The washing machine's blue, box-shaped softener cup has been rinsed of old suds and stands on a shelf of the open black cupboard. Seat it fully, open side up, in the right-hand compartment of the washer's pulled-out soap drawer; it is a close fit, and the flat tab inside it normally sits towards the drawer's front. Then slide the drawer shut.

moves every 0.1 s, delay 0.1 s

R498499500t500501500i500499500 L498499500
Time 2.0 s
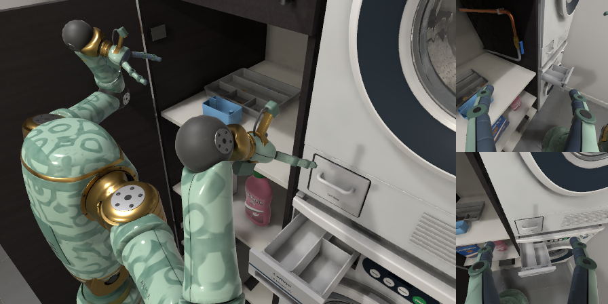C538 R522579352568549554563499422083t500451596i500549597e491607290 L457584436590542486480511403083t500550596i500451597e419620473

R498502507t500509500i500488500
R497505518499499501500t500512500
R495509531498498502500t500511500i500490500 L499500500
R494513541498498502500t500508499i500490499
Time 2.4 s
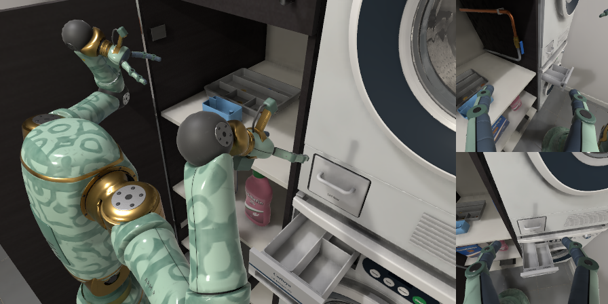C538 R522582360567551555564499423065t500462597i500537597e497606294 L457584437590542486480511403083t500550596i500451597e419620473

R493515546498498502500t500506500i500489500
R492516548498498502500t500505500i500489500e555508566
R492517549498498503500t500506500i500488500e539503560
R490516548498497502500t500506500i500488500e524496550
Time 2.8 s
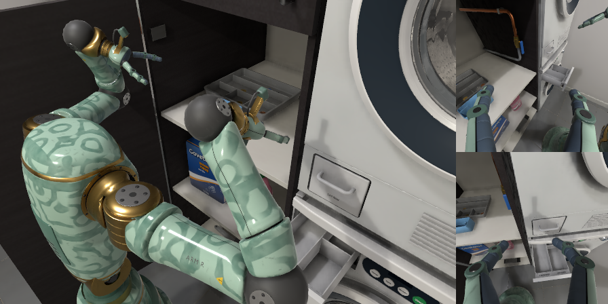C538 R520589381563555555566500425046t500469597i500525597e518606317 L458584437590542486480511403083t500550596i500451597e419620473

R489517547498497502500t500507500i500488500e516493541
R490519547498498502500t500507500i500494500e511491538
R490520547497498502500t500509500i500495500e509493542
R490520547497498502500t500510500i500498500e508496542
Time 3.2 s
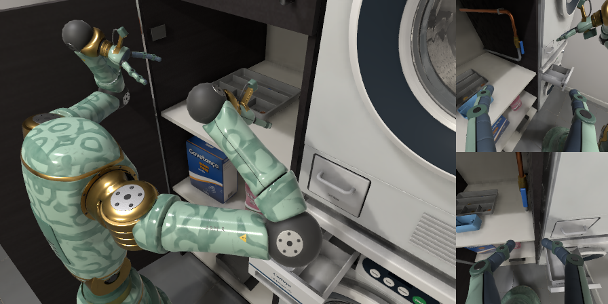C538 R517597402559559555569499427027t500478597i500515597e524603335 L457584437590542486480511403083t500550596i500451597e419620473

R489521546498498503500t500508498i500485495e504499544
R487523544498498503500t500505500i500499500e503504542
R487524543498498502500t500508497i500489495
R487524543498498502500t500501501i500506502
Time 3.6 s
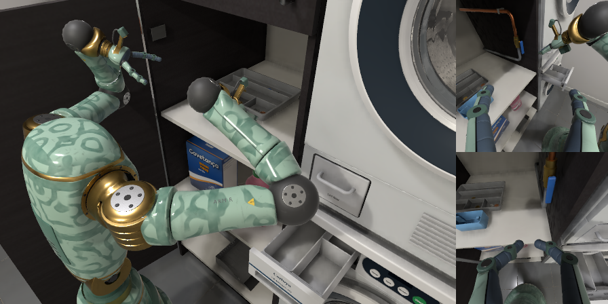C538 R513607422555563555571499429010t500487596i500508595e526604353 L457584437590542486480511403083t500550596i500451597e419620473

R486524543498498502500
R487524543498499502500
R487523544498499502500
R488523544498498502500i500501500
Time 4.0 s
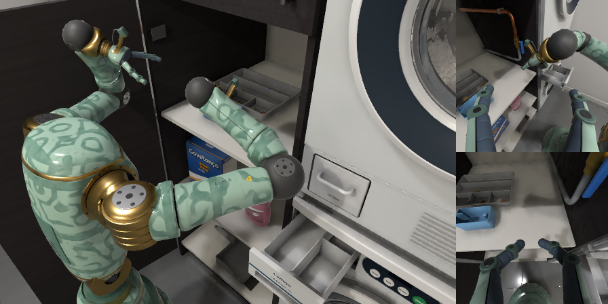C538 R509618441552567554572500431015t500486597i500513597e523608371 L457584437590542486480511403083t500550596i500451597e419620473

R488523543497498502500
R488523543497498503500
R488523544498498502500
R488523544498498502500
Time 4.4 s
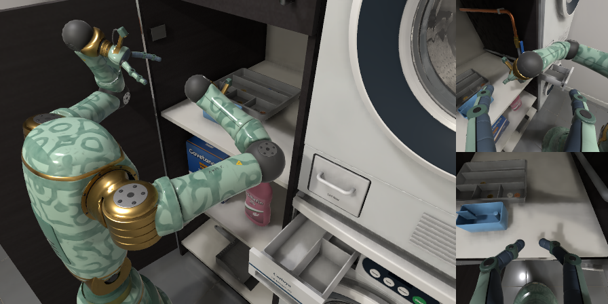C538 R504629461548571552574499433016t500486597i500513597e516612386 L457584437590542486480511403083t500550596i500451597e419620473

R489521541498498502500
R490519538498498502500
R492515530
R494511522499499501500
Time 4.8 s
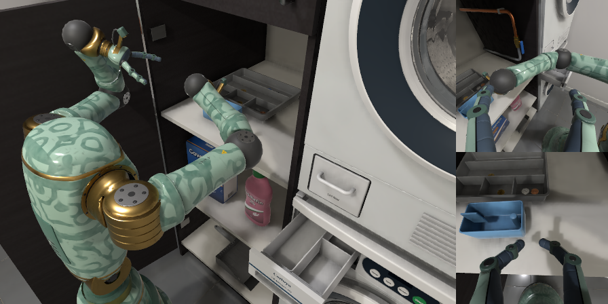C538 R501637478544574551576500435016t500486597i500513597e506615398 L457584437590542486480511403083t500550596i500451597e419620473

R497506512
hold
R500499499
R500499498
hold
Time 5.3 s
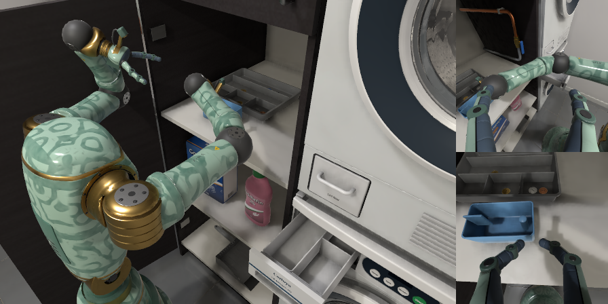C538 R500639482544574551576500435016t500486597i500513597e504615401 L457584437590542486480511403083t500550596i500451597e419620473

hold
hold
R500498497
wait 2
R501500499
R505506503
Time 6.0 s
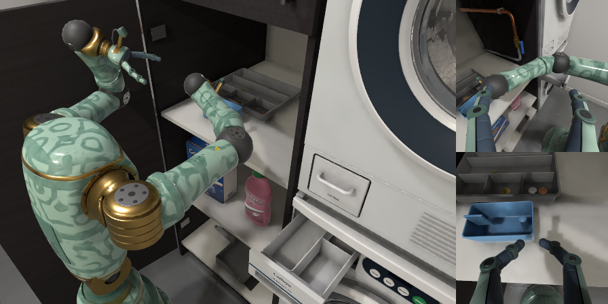C538 R500639481544574551576500435016t500486597i500513597e504615401 L457584437590542486480511403083t500550596i500451597e419620473

R508513507
R510516509500501501500
R510517510
R510515509501501500500
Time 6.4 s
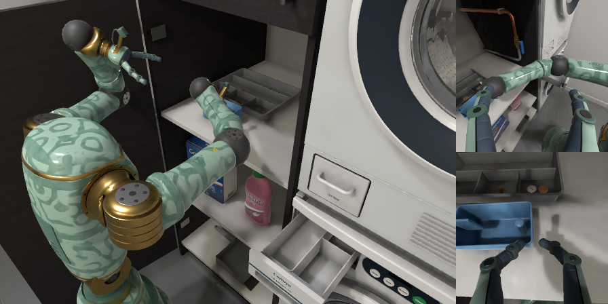C538 R504646486543575550576500435016t500486597i500513597e501618403 L457584437590542486480511403083t500550596i500451597e419620473

R508513507
R504507503
hold
hold
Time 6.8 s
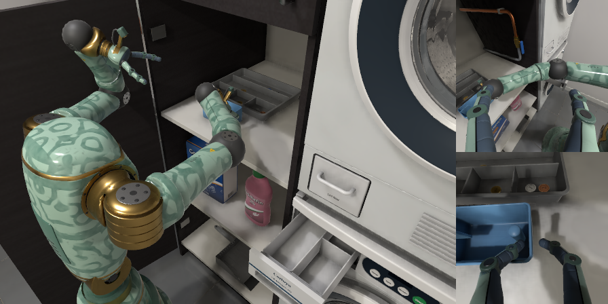C538 R507650488544574551575500434016t500486597i500513597e500620404 L457584437590542486480511403083t500550596i500451597e419620473

R500499498t500506500i500495500
hold
Rt500506500i500495500
Rt500506500i500495500
Rt500506500i500495500
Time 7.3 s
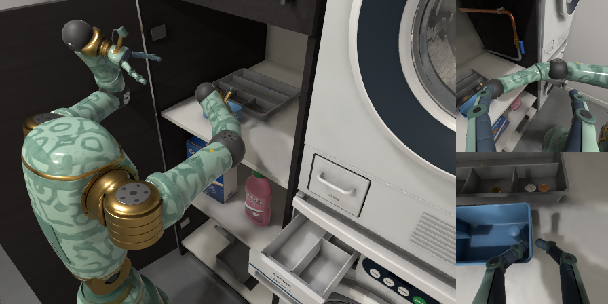C538 R507650488544574551575500434004t500493597i500508597e500620404 L457584437590542486480511403083t500550596i500451597e419620473

Rt500505500i500494500
R500497498t500502499i500497499
R498489496502500502500t500511493i500483490
R496481494503500504500t500520485i500472477
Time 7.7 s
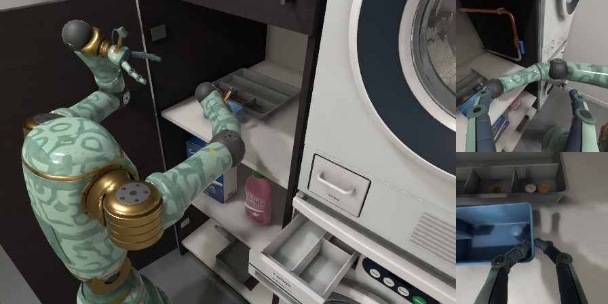C538 R506648488543574551575502434000t500496597i500506597e500619403 L457584437590542486480511403083t500550596i500451597e419620473

R496479493504500505500t500525480i500468469
R496482493503500504500t500524481i500469471
R498489495i500469472
R499495497501500501500
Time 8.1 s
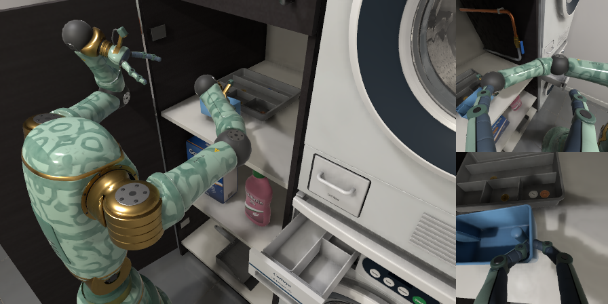C538 R505641486539574554575508434000t500497596i500504596e503617401 L457584437590542486480511403083t500550596i500451597e419620473

hold
hold
R503500497501496500500
R506501496501492500500
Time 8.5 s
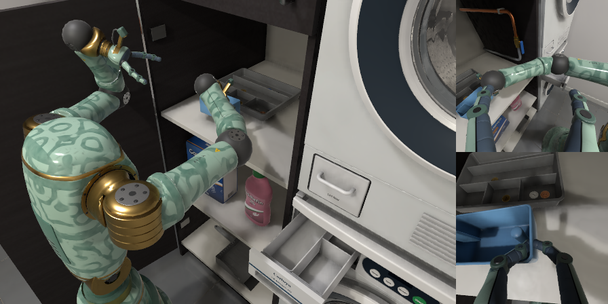C538 R505641485538574556576509436000t500497596i500504596e504617400 L457584437590542486480511403083t500550596i500451597e419620473

R509502495502488500500
R511503494502485500500
R512503493503484500500
R513504493503484500500
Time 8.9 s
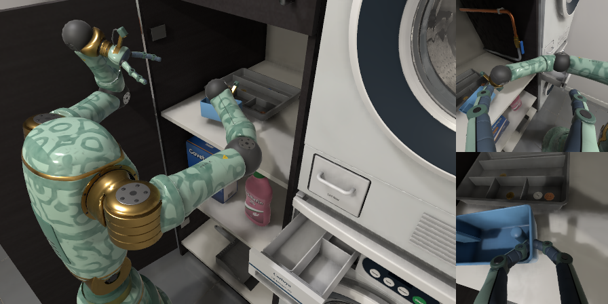C538 R509642484526572565588511453000t500497596i500504596e510619394 L457584437590542486480511403083t500550596i500451597e419620473

R513505494503483500500
R513504494502483501500
R513502493502483501500
R512501493502483501500
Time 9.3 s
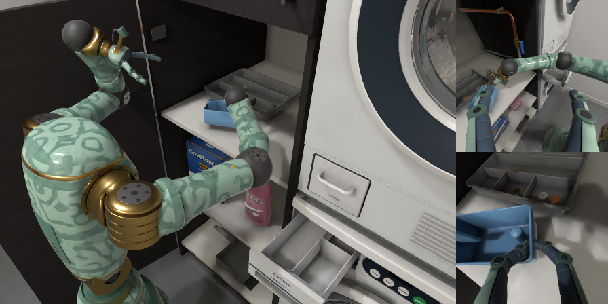C538 R515644481508570571597513477000t500497596i500504596e514622388 L457584437590542486480511403083t500550596i500451597e419620473

R512499494502483501500
R511499495502484500500
R509501495502485500500
R508504495501488500500
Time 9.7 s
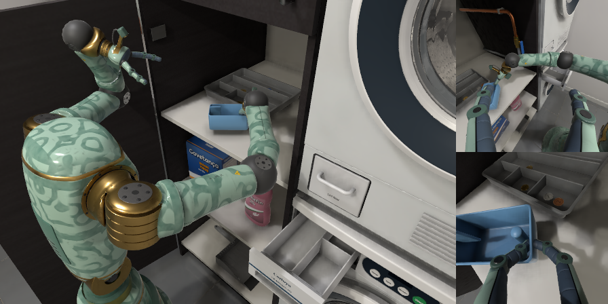C538 R519645479490568573599514501000t500497596i500504596e516623385 L457584437590542486480511403083t500550596i500451597e419620473

R506507496501491500500
R503508498501494500500
R501509498500497500500
R500509498500498500500t500519487i500475481
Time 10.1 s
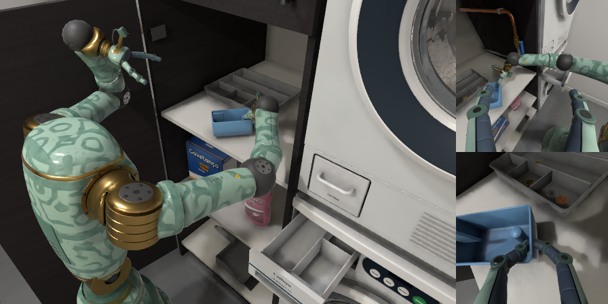C538 R521649479483567572598514511000t500497596i500504596e515626386 L457584437590542486480511403083t500550596i500451597e419620473

Rt500507496i500490495
R499501499t500499500i500501500
Rt500497500i500503500
Rt500495500i500504500
Rt500491500i500508500
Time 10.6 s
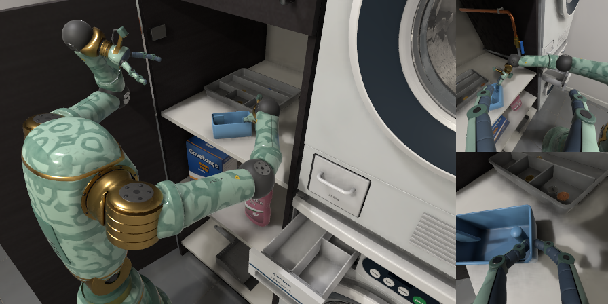C538 R521650479482567572598514512002t500494596i500507596e515626386 L457584437590542486480511403083t500550596i500451597e419620473

Rt500491500
Rt500495500i500504500 L499499498
R500497497500501500500t500499500
R501489490499503500500
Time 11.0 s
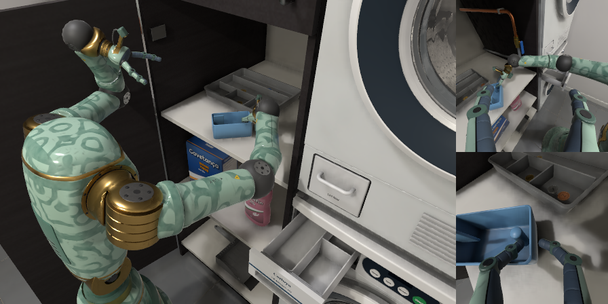C538 R521650479482567572598514512017t500485596i500513596e515626386 L457584437590542486480511403083t500550596i500451597e419620473

R503480484499506500500
R502477485499511499500
R500480491498515498500t500498500i500502500
R498483498498518498500
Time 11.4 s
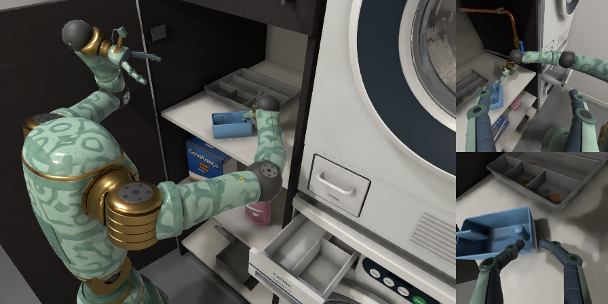C538 R522643474492568572599513499016t500486596i500513596e519622380 L457584437590542486480511403083t500550596i500451597e419620473

R496487503498519499500
R494489505498519499500
R492491505497519499500
R490493504497519500500
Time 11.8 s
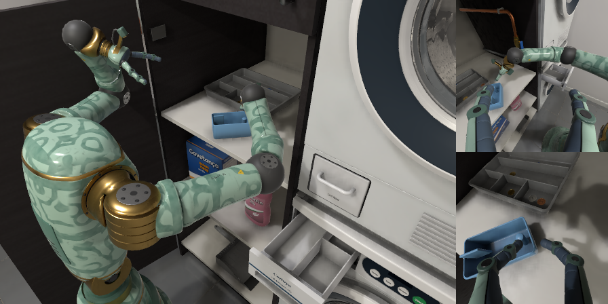C538 R521638475513571569595510471020t500484596i500515596e517617384 L457584437590542486480511403083t500550596i500451597e419620473

R487494503497519500500
R483495502497518500500
R479497500497518500500
R475500499496519500500
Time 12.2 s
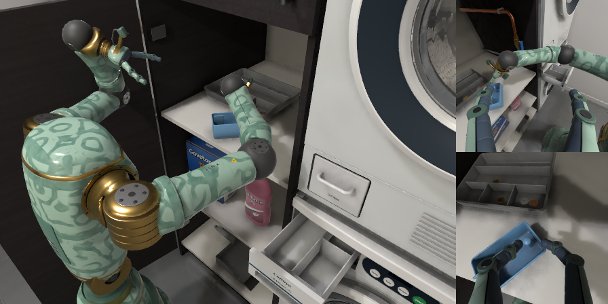C538 R515636477531574560584509446020t500484596i500515596e513613391 L457584437590542486480511403083t500550596i500451597e419620473

R472501498496519500500
R473501499496519501500
R475500499496519501500
R476499499497518501500
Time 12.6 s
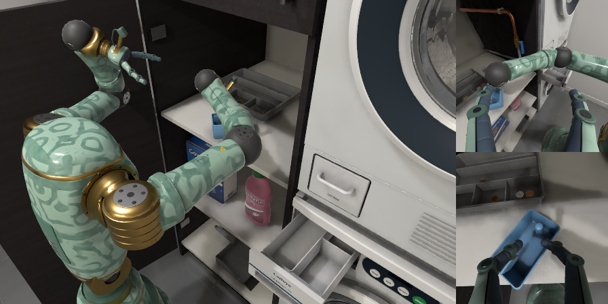C538 R504636477545578544565505424020t500484596i500515596e504611400 L457584437590542486480511403083t500550596i500451597e419620473

R477498500497518501500
R479498500497519502500
R480498500497518502500
R482497501497517502500
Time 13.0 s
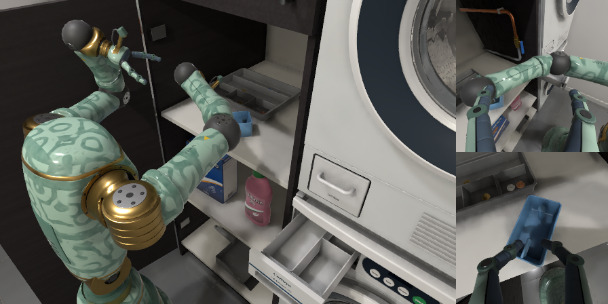C538 R495636478553581526541503409020t500484596i500515596e493609409 L457584437590542486480511403083t500550596i500451597e419620473

R485497501498515502500
R489497500499512502500
R492498499499508501500
R496499498499504500500
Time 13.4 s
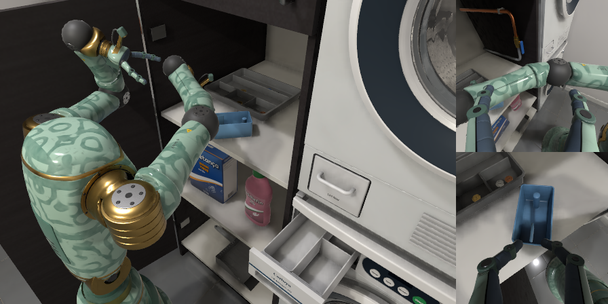C538 R489635479555583513522501402020t500484596i500515596e483608413 L457584437590542486480511403083t500550596i500451597e419620473

hold
hold
R505508499
R510516500500501501500
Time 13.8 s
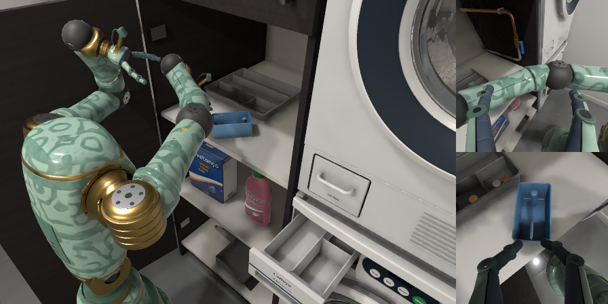C538 R489636479555583511520500402020t500484596i500515596e482608414 L457584437590542486480511403083t500550596i500451597e419620473

R512520501
R512520501
R511519500
R509516500501501500500
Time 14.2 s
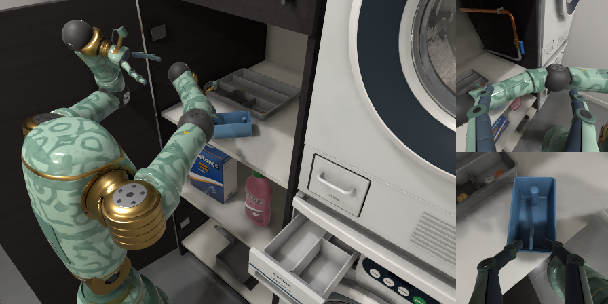C538 R494644480555583510519500402020t500484596i500515596e483613413 L457584437590542486480511403083t500550596i500451597e419620473

R505509499
hold
hold
Rt500505500i500496500
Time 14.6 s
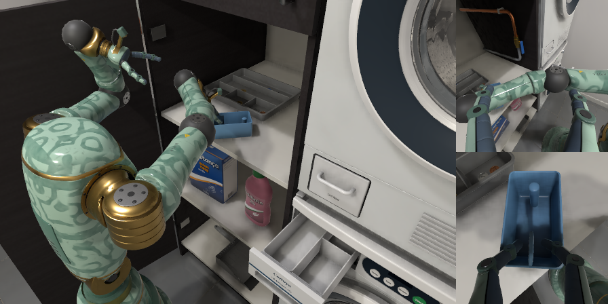C538 R496648481555583510518500402020t500484596i500515596e483614413 L457584437590542486480511403083t500550596i500451597e419620473

R500499498
Rt500505500
Rt500505500i500496500
Rt500505500i500496500
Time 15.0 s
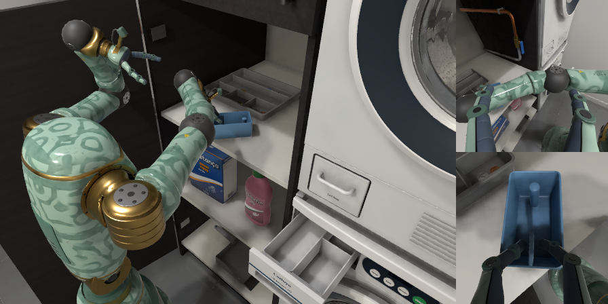C538 R496648481555583510518500402010t500490596i500511596e483614414 L457584437590542486480511403083t500550596i500451597e419620473

Rt500505500i500496500
Rt500505500i500496500
Rt500505500i500496500
Rt500503500i500498500
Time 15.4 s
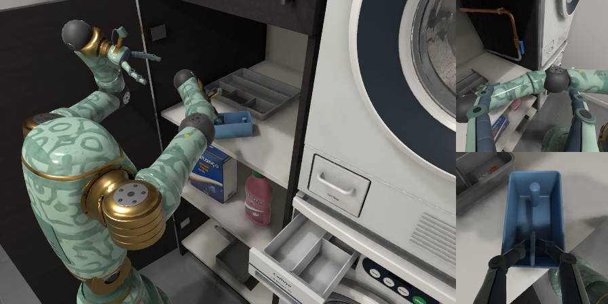C538 R496648481555583510518500402002t500495597i500508597e483614414 L457584437590542486480511403083t500550596i500451597e419620473

Rt500509495i500486493
Rt500518487i500474481
Rt500523480i500467470
R500497497t500522482i500468472
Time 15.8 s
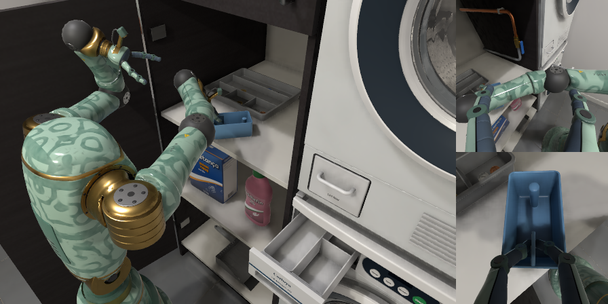C538 R496648481555583510518500402000t500497595i500506596e483614414 L457584437590542486480511403083t500550596i500451597e419620473

R498489495500500497500t500522483
R495481493500500494500
R495479492500500493500
R496482493500500494500
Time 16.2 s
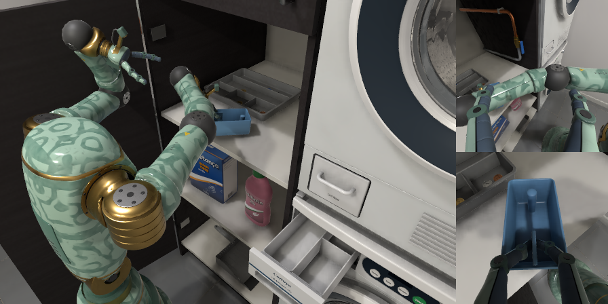C538 R494642479560579510518499402000t500498595i500506596e484611413 L457584437590542486480511403083t500550596i500451597e419620473

R498489496
R499496497
hold
hold
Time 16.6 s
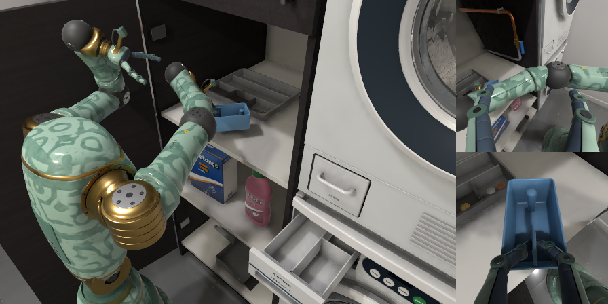C538 R493639478562578510518498402000t500498595i500506596e484610413 L457584437590542486480511403083t500550596i500451597e419620473

R503493487501498500500
R506487474501496500500e535488484
R509482462500494500500e543477476
R510480455499493500500e542469469 Le500503500
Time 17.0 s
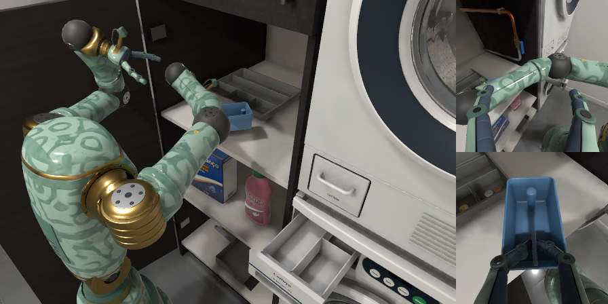C538 R495635469562577514523499403000t500498595i500506596e496605406 L457584437590542486480511403083t500550596i500451597e419620473

R510478451499492500500e538466464
R510477449500492500500e532462459
R510478449500492500500e527465456
R511478449499492500500e525477455
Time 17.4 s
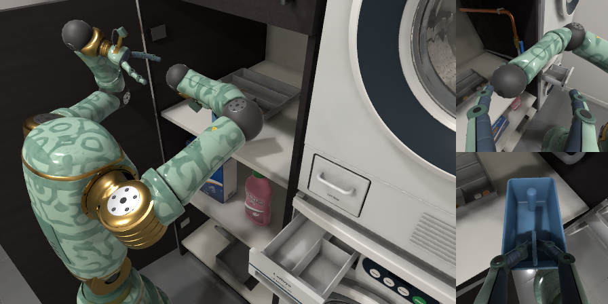C538 R499625448560577521535498406000t500498595i500506596e510589388 L457584437590542486479511403083t500550596i500451597e419620473

R511478450499492500500e521479452
R511478450500492500500e518483449
R511478450500492500500e516490447
R511479450499492500500e514497446
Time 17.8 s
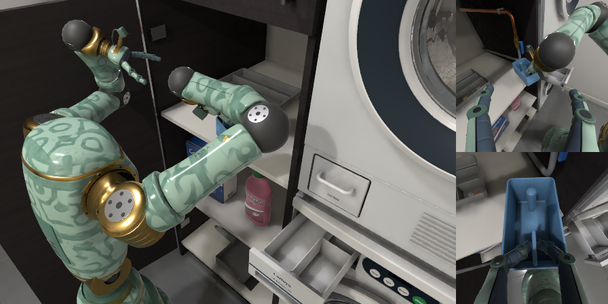C538 R503616427557577528546498411000t500498595i500506596e518582365 L457584437590542486479511403083t500550596i500451597e419620473

R511479450499492500500
R511479450500493500500
R512479450500493500500
R512480450500492500500t500521484i500468471
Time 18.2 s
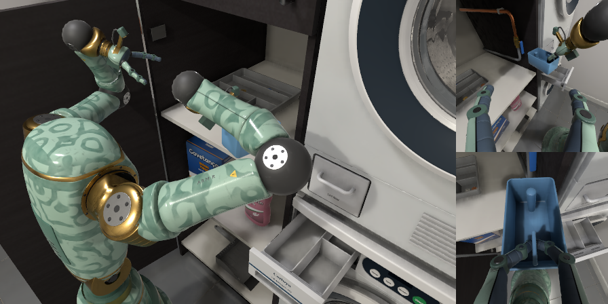C538 R508607405553578534556498417000t500498595i500506596e520584340 L457584437590542486479511403083t500550596i500451597e419620473

R514483450500492499500
R515487449500493499500
R518492449500493500500
R520499451500493500500
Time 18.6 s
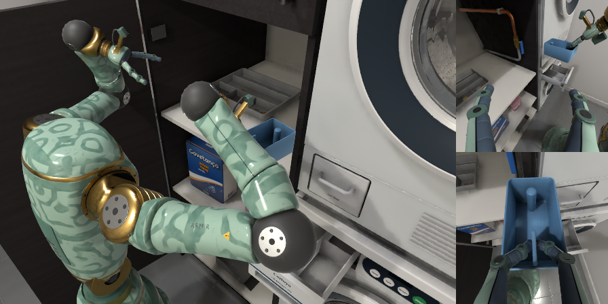C538 R514602383550577540565497424000t500498595i500506596e515597315 L457584436590542486479511403083t500550596i500451597e419620473

R523509454499494500500
R526518458499494500500
R527528467500496499500
R526537475500497499500e468536475
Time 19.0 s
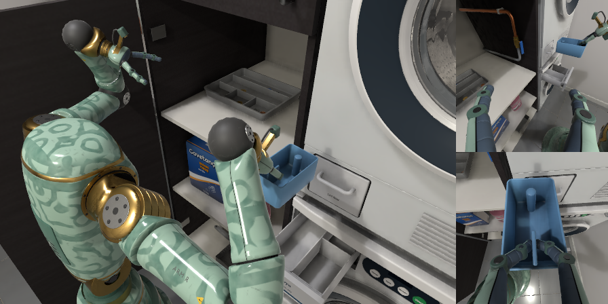C538 R524610365546577543571497429000t500498595i500506596e502616298 L457584436590542486479511403083t500550596i500451597e419620473

R525543484e471530481
R524545490e474521485
R523547493e478514489
R522547495e483511492
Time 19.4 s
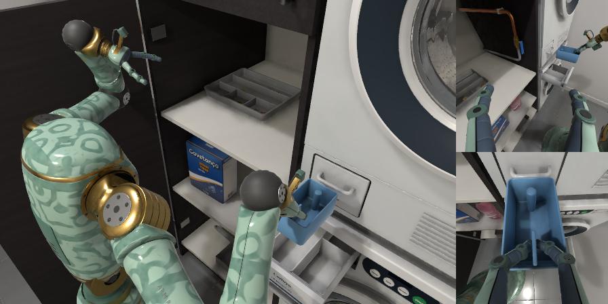C538 R535629360546577544572497430000t500498595i500506596e490626291 L457584436590542486480511403083t500550596i500451597e419620473

R521547495e487507494
R520546495e492504497
R516539496e497502499
R511532497e499502500
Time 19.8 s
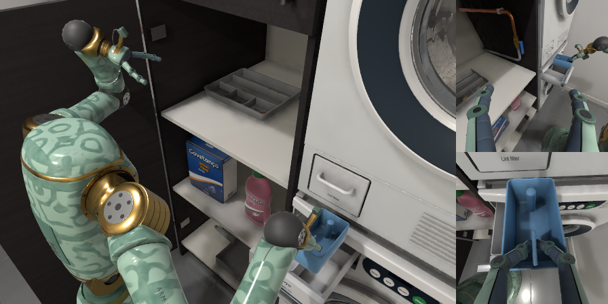C538 R544649357546577544572497430000t500498595i500506596e486628290 L457584436590542486480511403083t500550596i500451597e419620473

R506525498
R503518499
R501509500
hold
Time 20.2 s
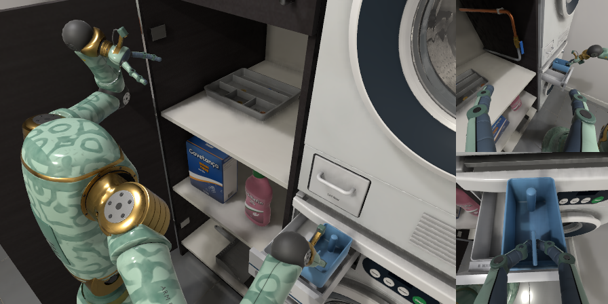C538 R546658357546577544572497430000t500498595i500506596e486629290 L457584436590542486480511403083t500550596i500451597e419620473

hold
hold
hold
R498499500t500520485
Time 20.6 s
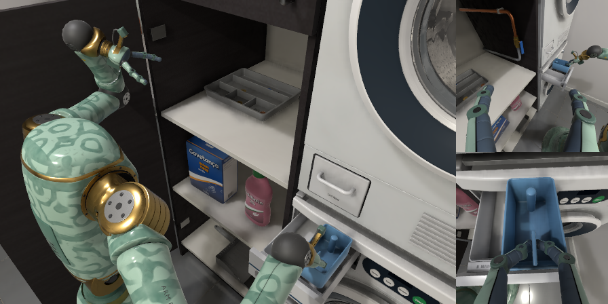C538 R546658357546577544572497430000t500498595i500506596e486629290 L457584436590542486480511403083t500550596i500451597e419620473

R498499501
R498499501
hold
hold
R501504502500500498500
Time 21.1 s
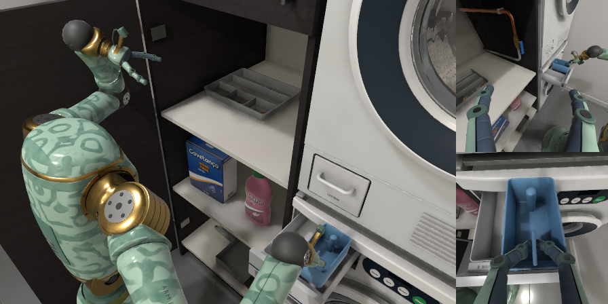C538 R546658357546577544572497430000t500498595i500506596e486628290 L457584436590542486480511403083t500550596i500451597e419620473

R503510505501500497500
R502514504
R500515501
R499516499e501504502
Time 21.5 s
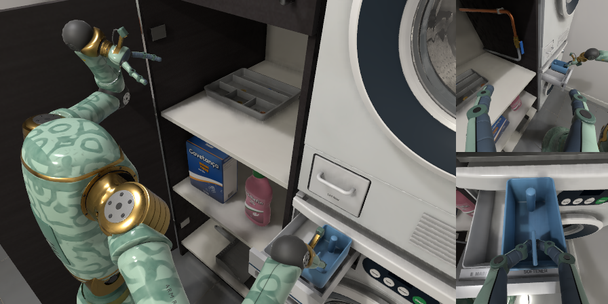C538 R547663359548576544572496430000t500498595i500506596e487628290 L457584436590542486480511403083t500550596i500451597e419620473

R499516499
R499517500
R499518500e508491502
R500518501e511488503
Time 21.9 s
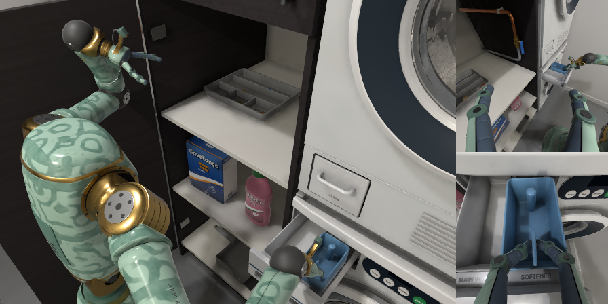C538 R547670359548576544572496430000t500498595i500506596e488628291 L457584436590542486480511403083t500550596i500451597e419620473

R500516501e510490503
R499513500e508493503
R498511499e507496504
Re504497502
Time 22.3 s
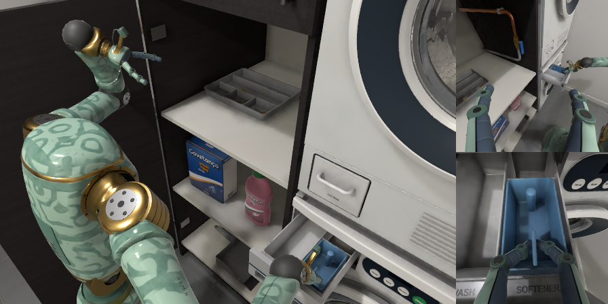C538 R548678359548576544572496430000t500498595i500506596e491625292 L457584436590542486480511403083t500550596i500451597e419620473

R499501500
hold
Rt500520486i500468470
Rt500516490i500473479
Rt500506497i500489495
Rt500499500i500501500
Rt500497500i500503500
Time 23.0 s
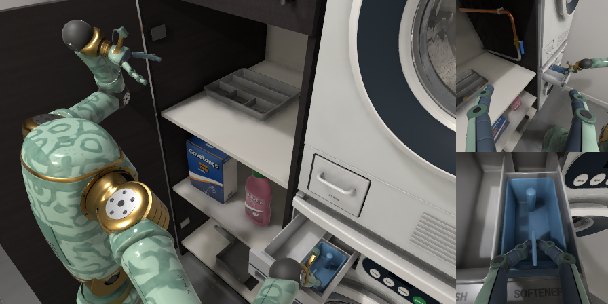C538 R548678359548576544572495430000t500496596i500507596e492624292 L457584436590542486480511403083t500550596i500451597e419620473

Rt500495500i500504500
Rt500491500i500506500
Ri500505501
Rt500495501i500502501
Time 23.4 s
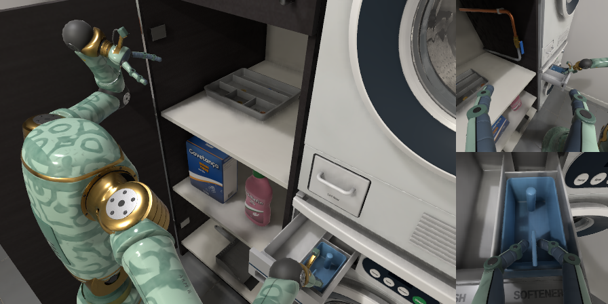C538 R548679359548576544572496430013t500488596i500513596e492624292 L457584436590542486480511403083t500550596i500451597e419620473

R498497499
R496487496502500500500e495494496
R492476492503500500500e486491490
R484469486506499498500
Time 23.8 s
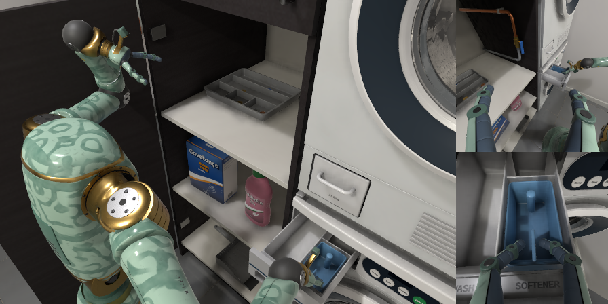C538 R546674357548575546572497430015t500487597i500513597e489623290 L458584436590542486480511403083t500550596i500451597e419620473

R477468481508498497500
R468480476510496494500
R462496475511494492500e448484485 Le500501500
R467507482511494492500e469476492
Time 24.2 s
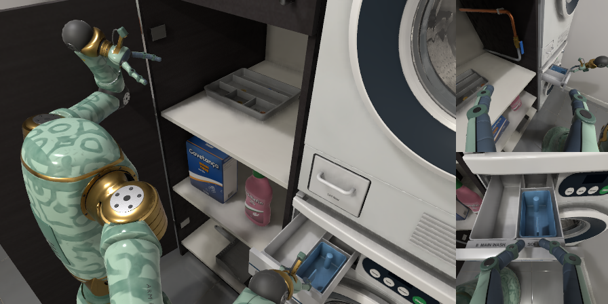C538 R533666349550563559576501434015t500487597i500513597e468618283 L457584436590542486480511403083t500550596i500451597e419620473

R478514489510496492500e507460501
R484520492509497492500e537456510
R488525498509497493500e542482512
R494526505510497493500e537510511
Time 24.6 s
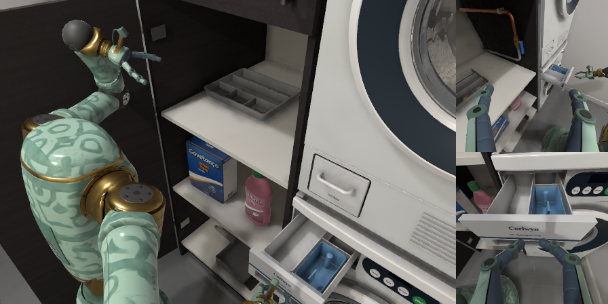C538 R526674346553549569579500439015t500487597i500513597e477604285 L458584437590542486480511403083t500550596i500451597e419620473

R503519511508497494500e531516510
R510510515505498496500e527513511
R513504517e524509512
R516500519502500499500e524504513
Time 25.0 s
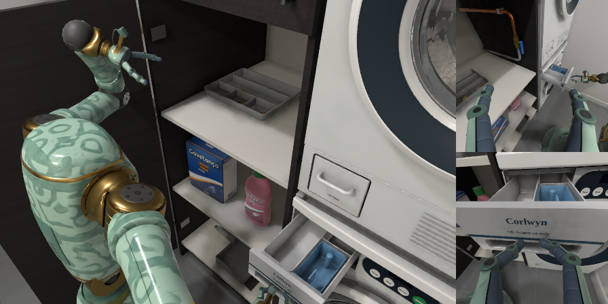C538 R529680352554540574581500441015t500487597i500512597e489610289 L457584436590542486480511403083t500550596i500451597e419620473

R520499524502500498500i500501500e527506517
R525499529502500498500e528508520
R527499532502500498500e527510521
R527499532503500498500i500502501
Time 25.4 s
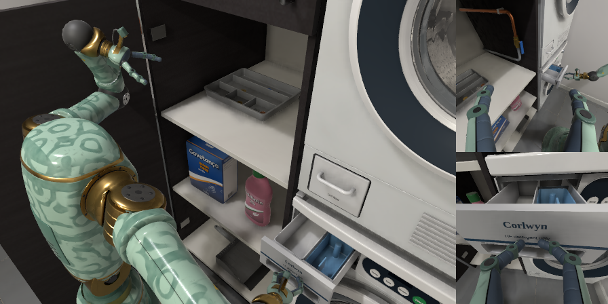C538 R540680363555536575581500441014t500487597i500512596e501613297 L458584436590542486480511403083t500550596i500451597e419620473

R528499532503500498500i500503501
R528499532503500498500
R527499531502500498500
R524499528502500498500i500503502
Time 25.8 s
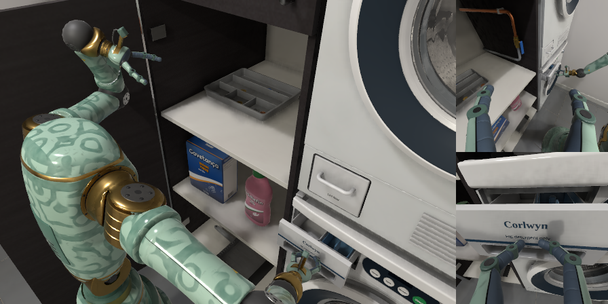C538 R553680376556531577581500441014t500487597i500512596e511618307 L458584436590542486480511403083t500550596i500451597e419620473

R518499521i500503502
R513499516501500499500i500503502
R510499512501500499500
R508499510i500503501
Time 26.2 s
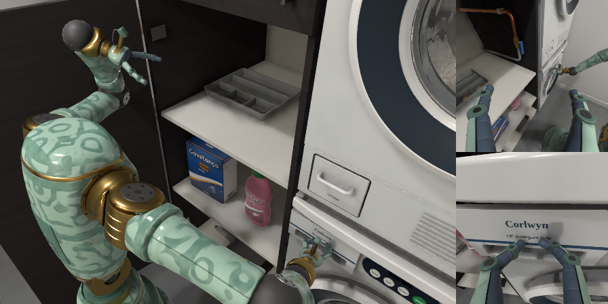C538 R560680384557529577581500441015t500487597i500513597e515620313 L457584436590542486480511403083t500550596i500451597e419620473

R508499509501500499500
R507499509i500504501
R504499507501500500500
R502498506i500507503
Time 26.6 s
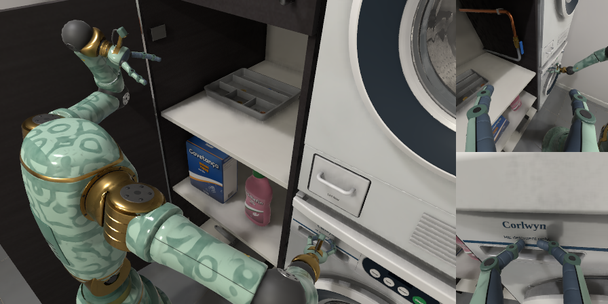C538 R563680385557528577580500440013t500487597i500510595e517621316 L457584436590542486479511403083t500550596i500451597e419620473

hold
Ri500508504
R498498502t500492500i500517503
R491497494t500481500i500532501
R483495483499500500500t500471500i500548495
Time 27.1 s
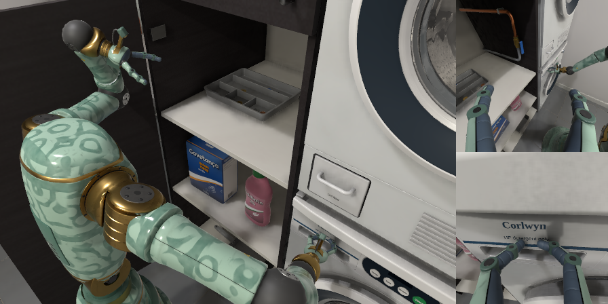C538 R562680386557528577580500441020t500483597i500514596e516621315 L457584437590542486480511403083t500550596i500451597e419621473

R473491471496500502500t500473500i500544491
R468485465493500505500i500517497
R469481466490500507500t500491499i500498502
R473480471489500507500i500490505
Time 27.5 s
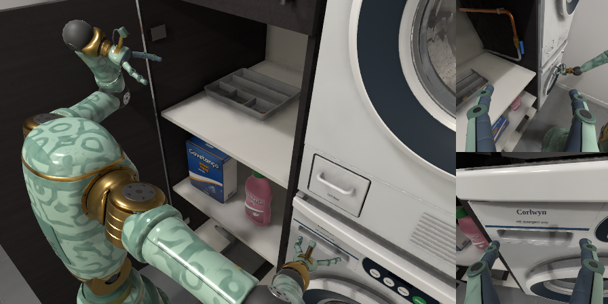C538 R551675374556537575580500440083t500453597i500558592e505614300 L457584436590542486479511403083t500550596i500451597e419620473

R478484478491499506500
R484488485493499505500e482488487
R492493492e491493494
hold
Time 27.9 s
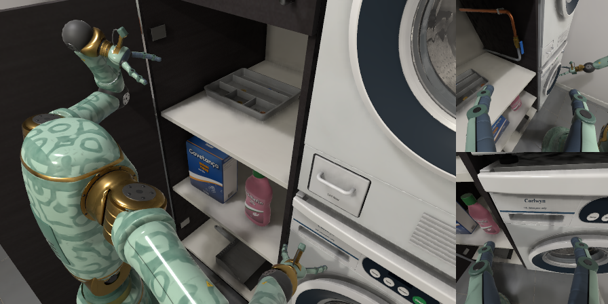C538 R543670365551550570581500441083t500450597i500550596e496608293 L457584436590542486480511403083t500550596i500451597e419620473

hold
R499500500
hold
hold
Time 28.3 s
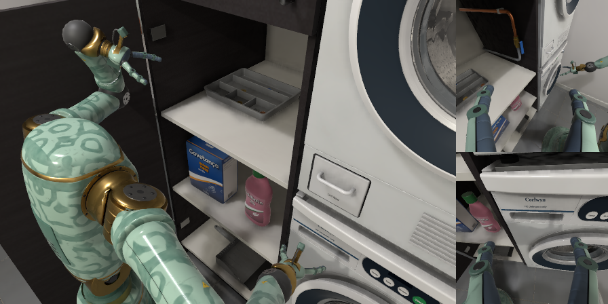C538 R543670365551550570581500441083t500450597i500550597e496608293 L457584436590542486480511403083t500550596i500451597e419620473

hold
hold
hold
hold
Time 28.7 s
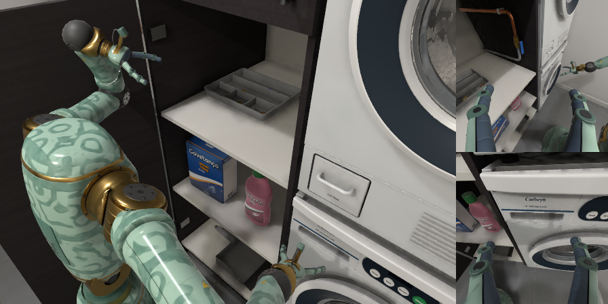C538 R542670365551550570581500441083t500450597i500550597e496608293 L457584436590542486480511403083t500550596i500451597e419620473

hold
hold
hold
hold
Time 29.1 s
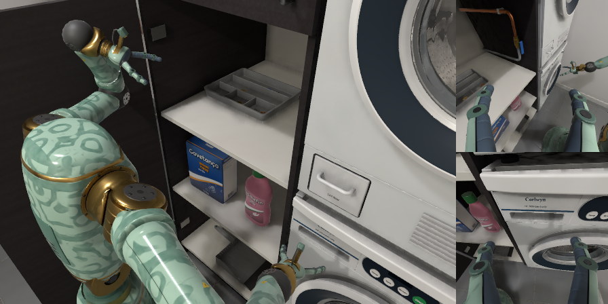C538 R543670365551550570581500441083t500450597i500550597e496608293 L457584436590542486480511403083t500550596i500451597e419620473

done
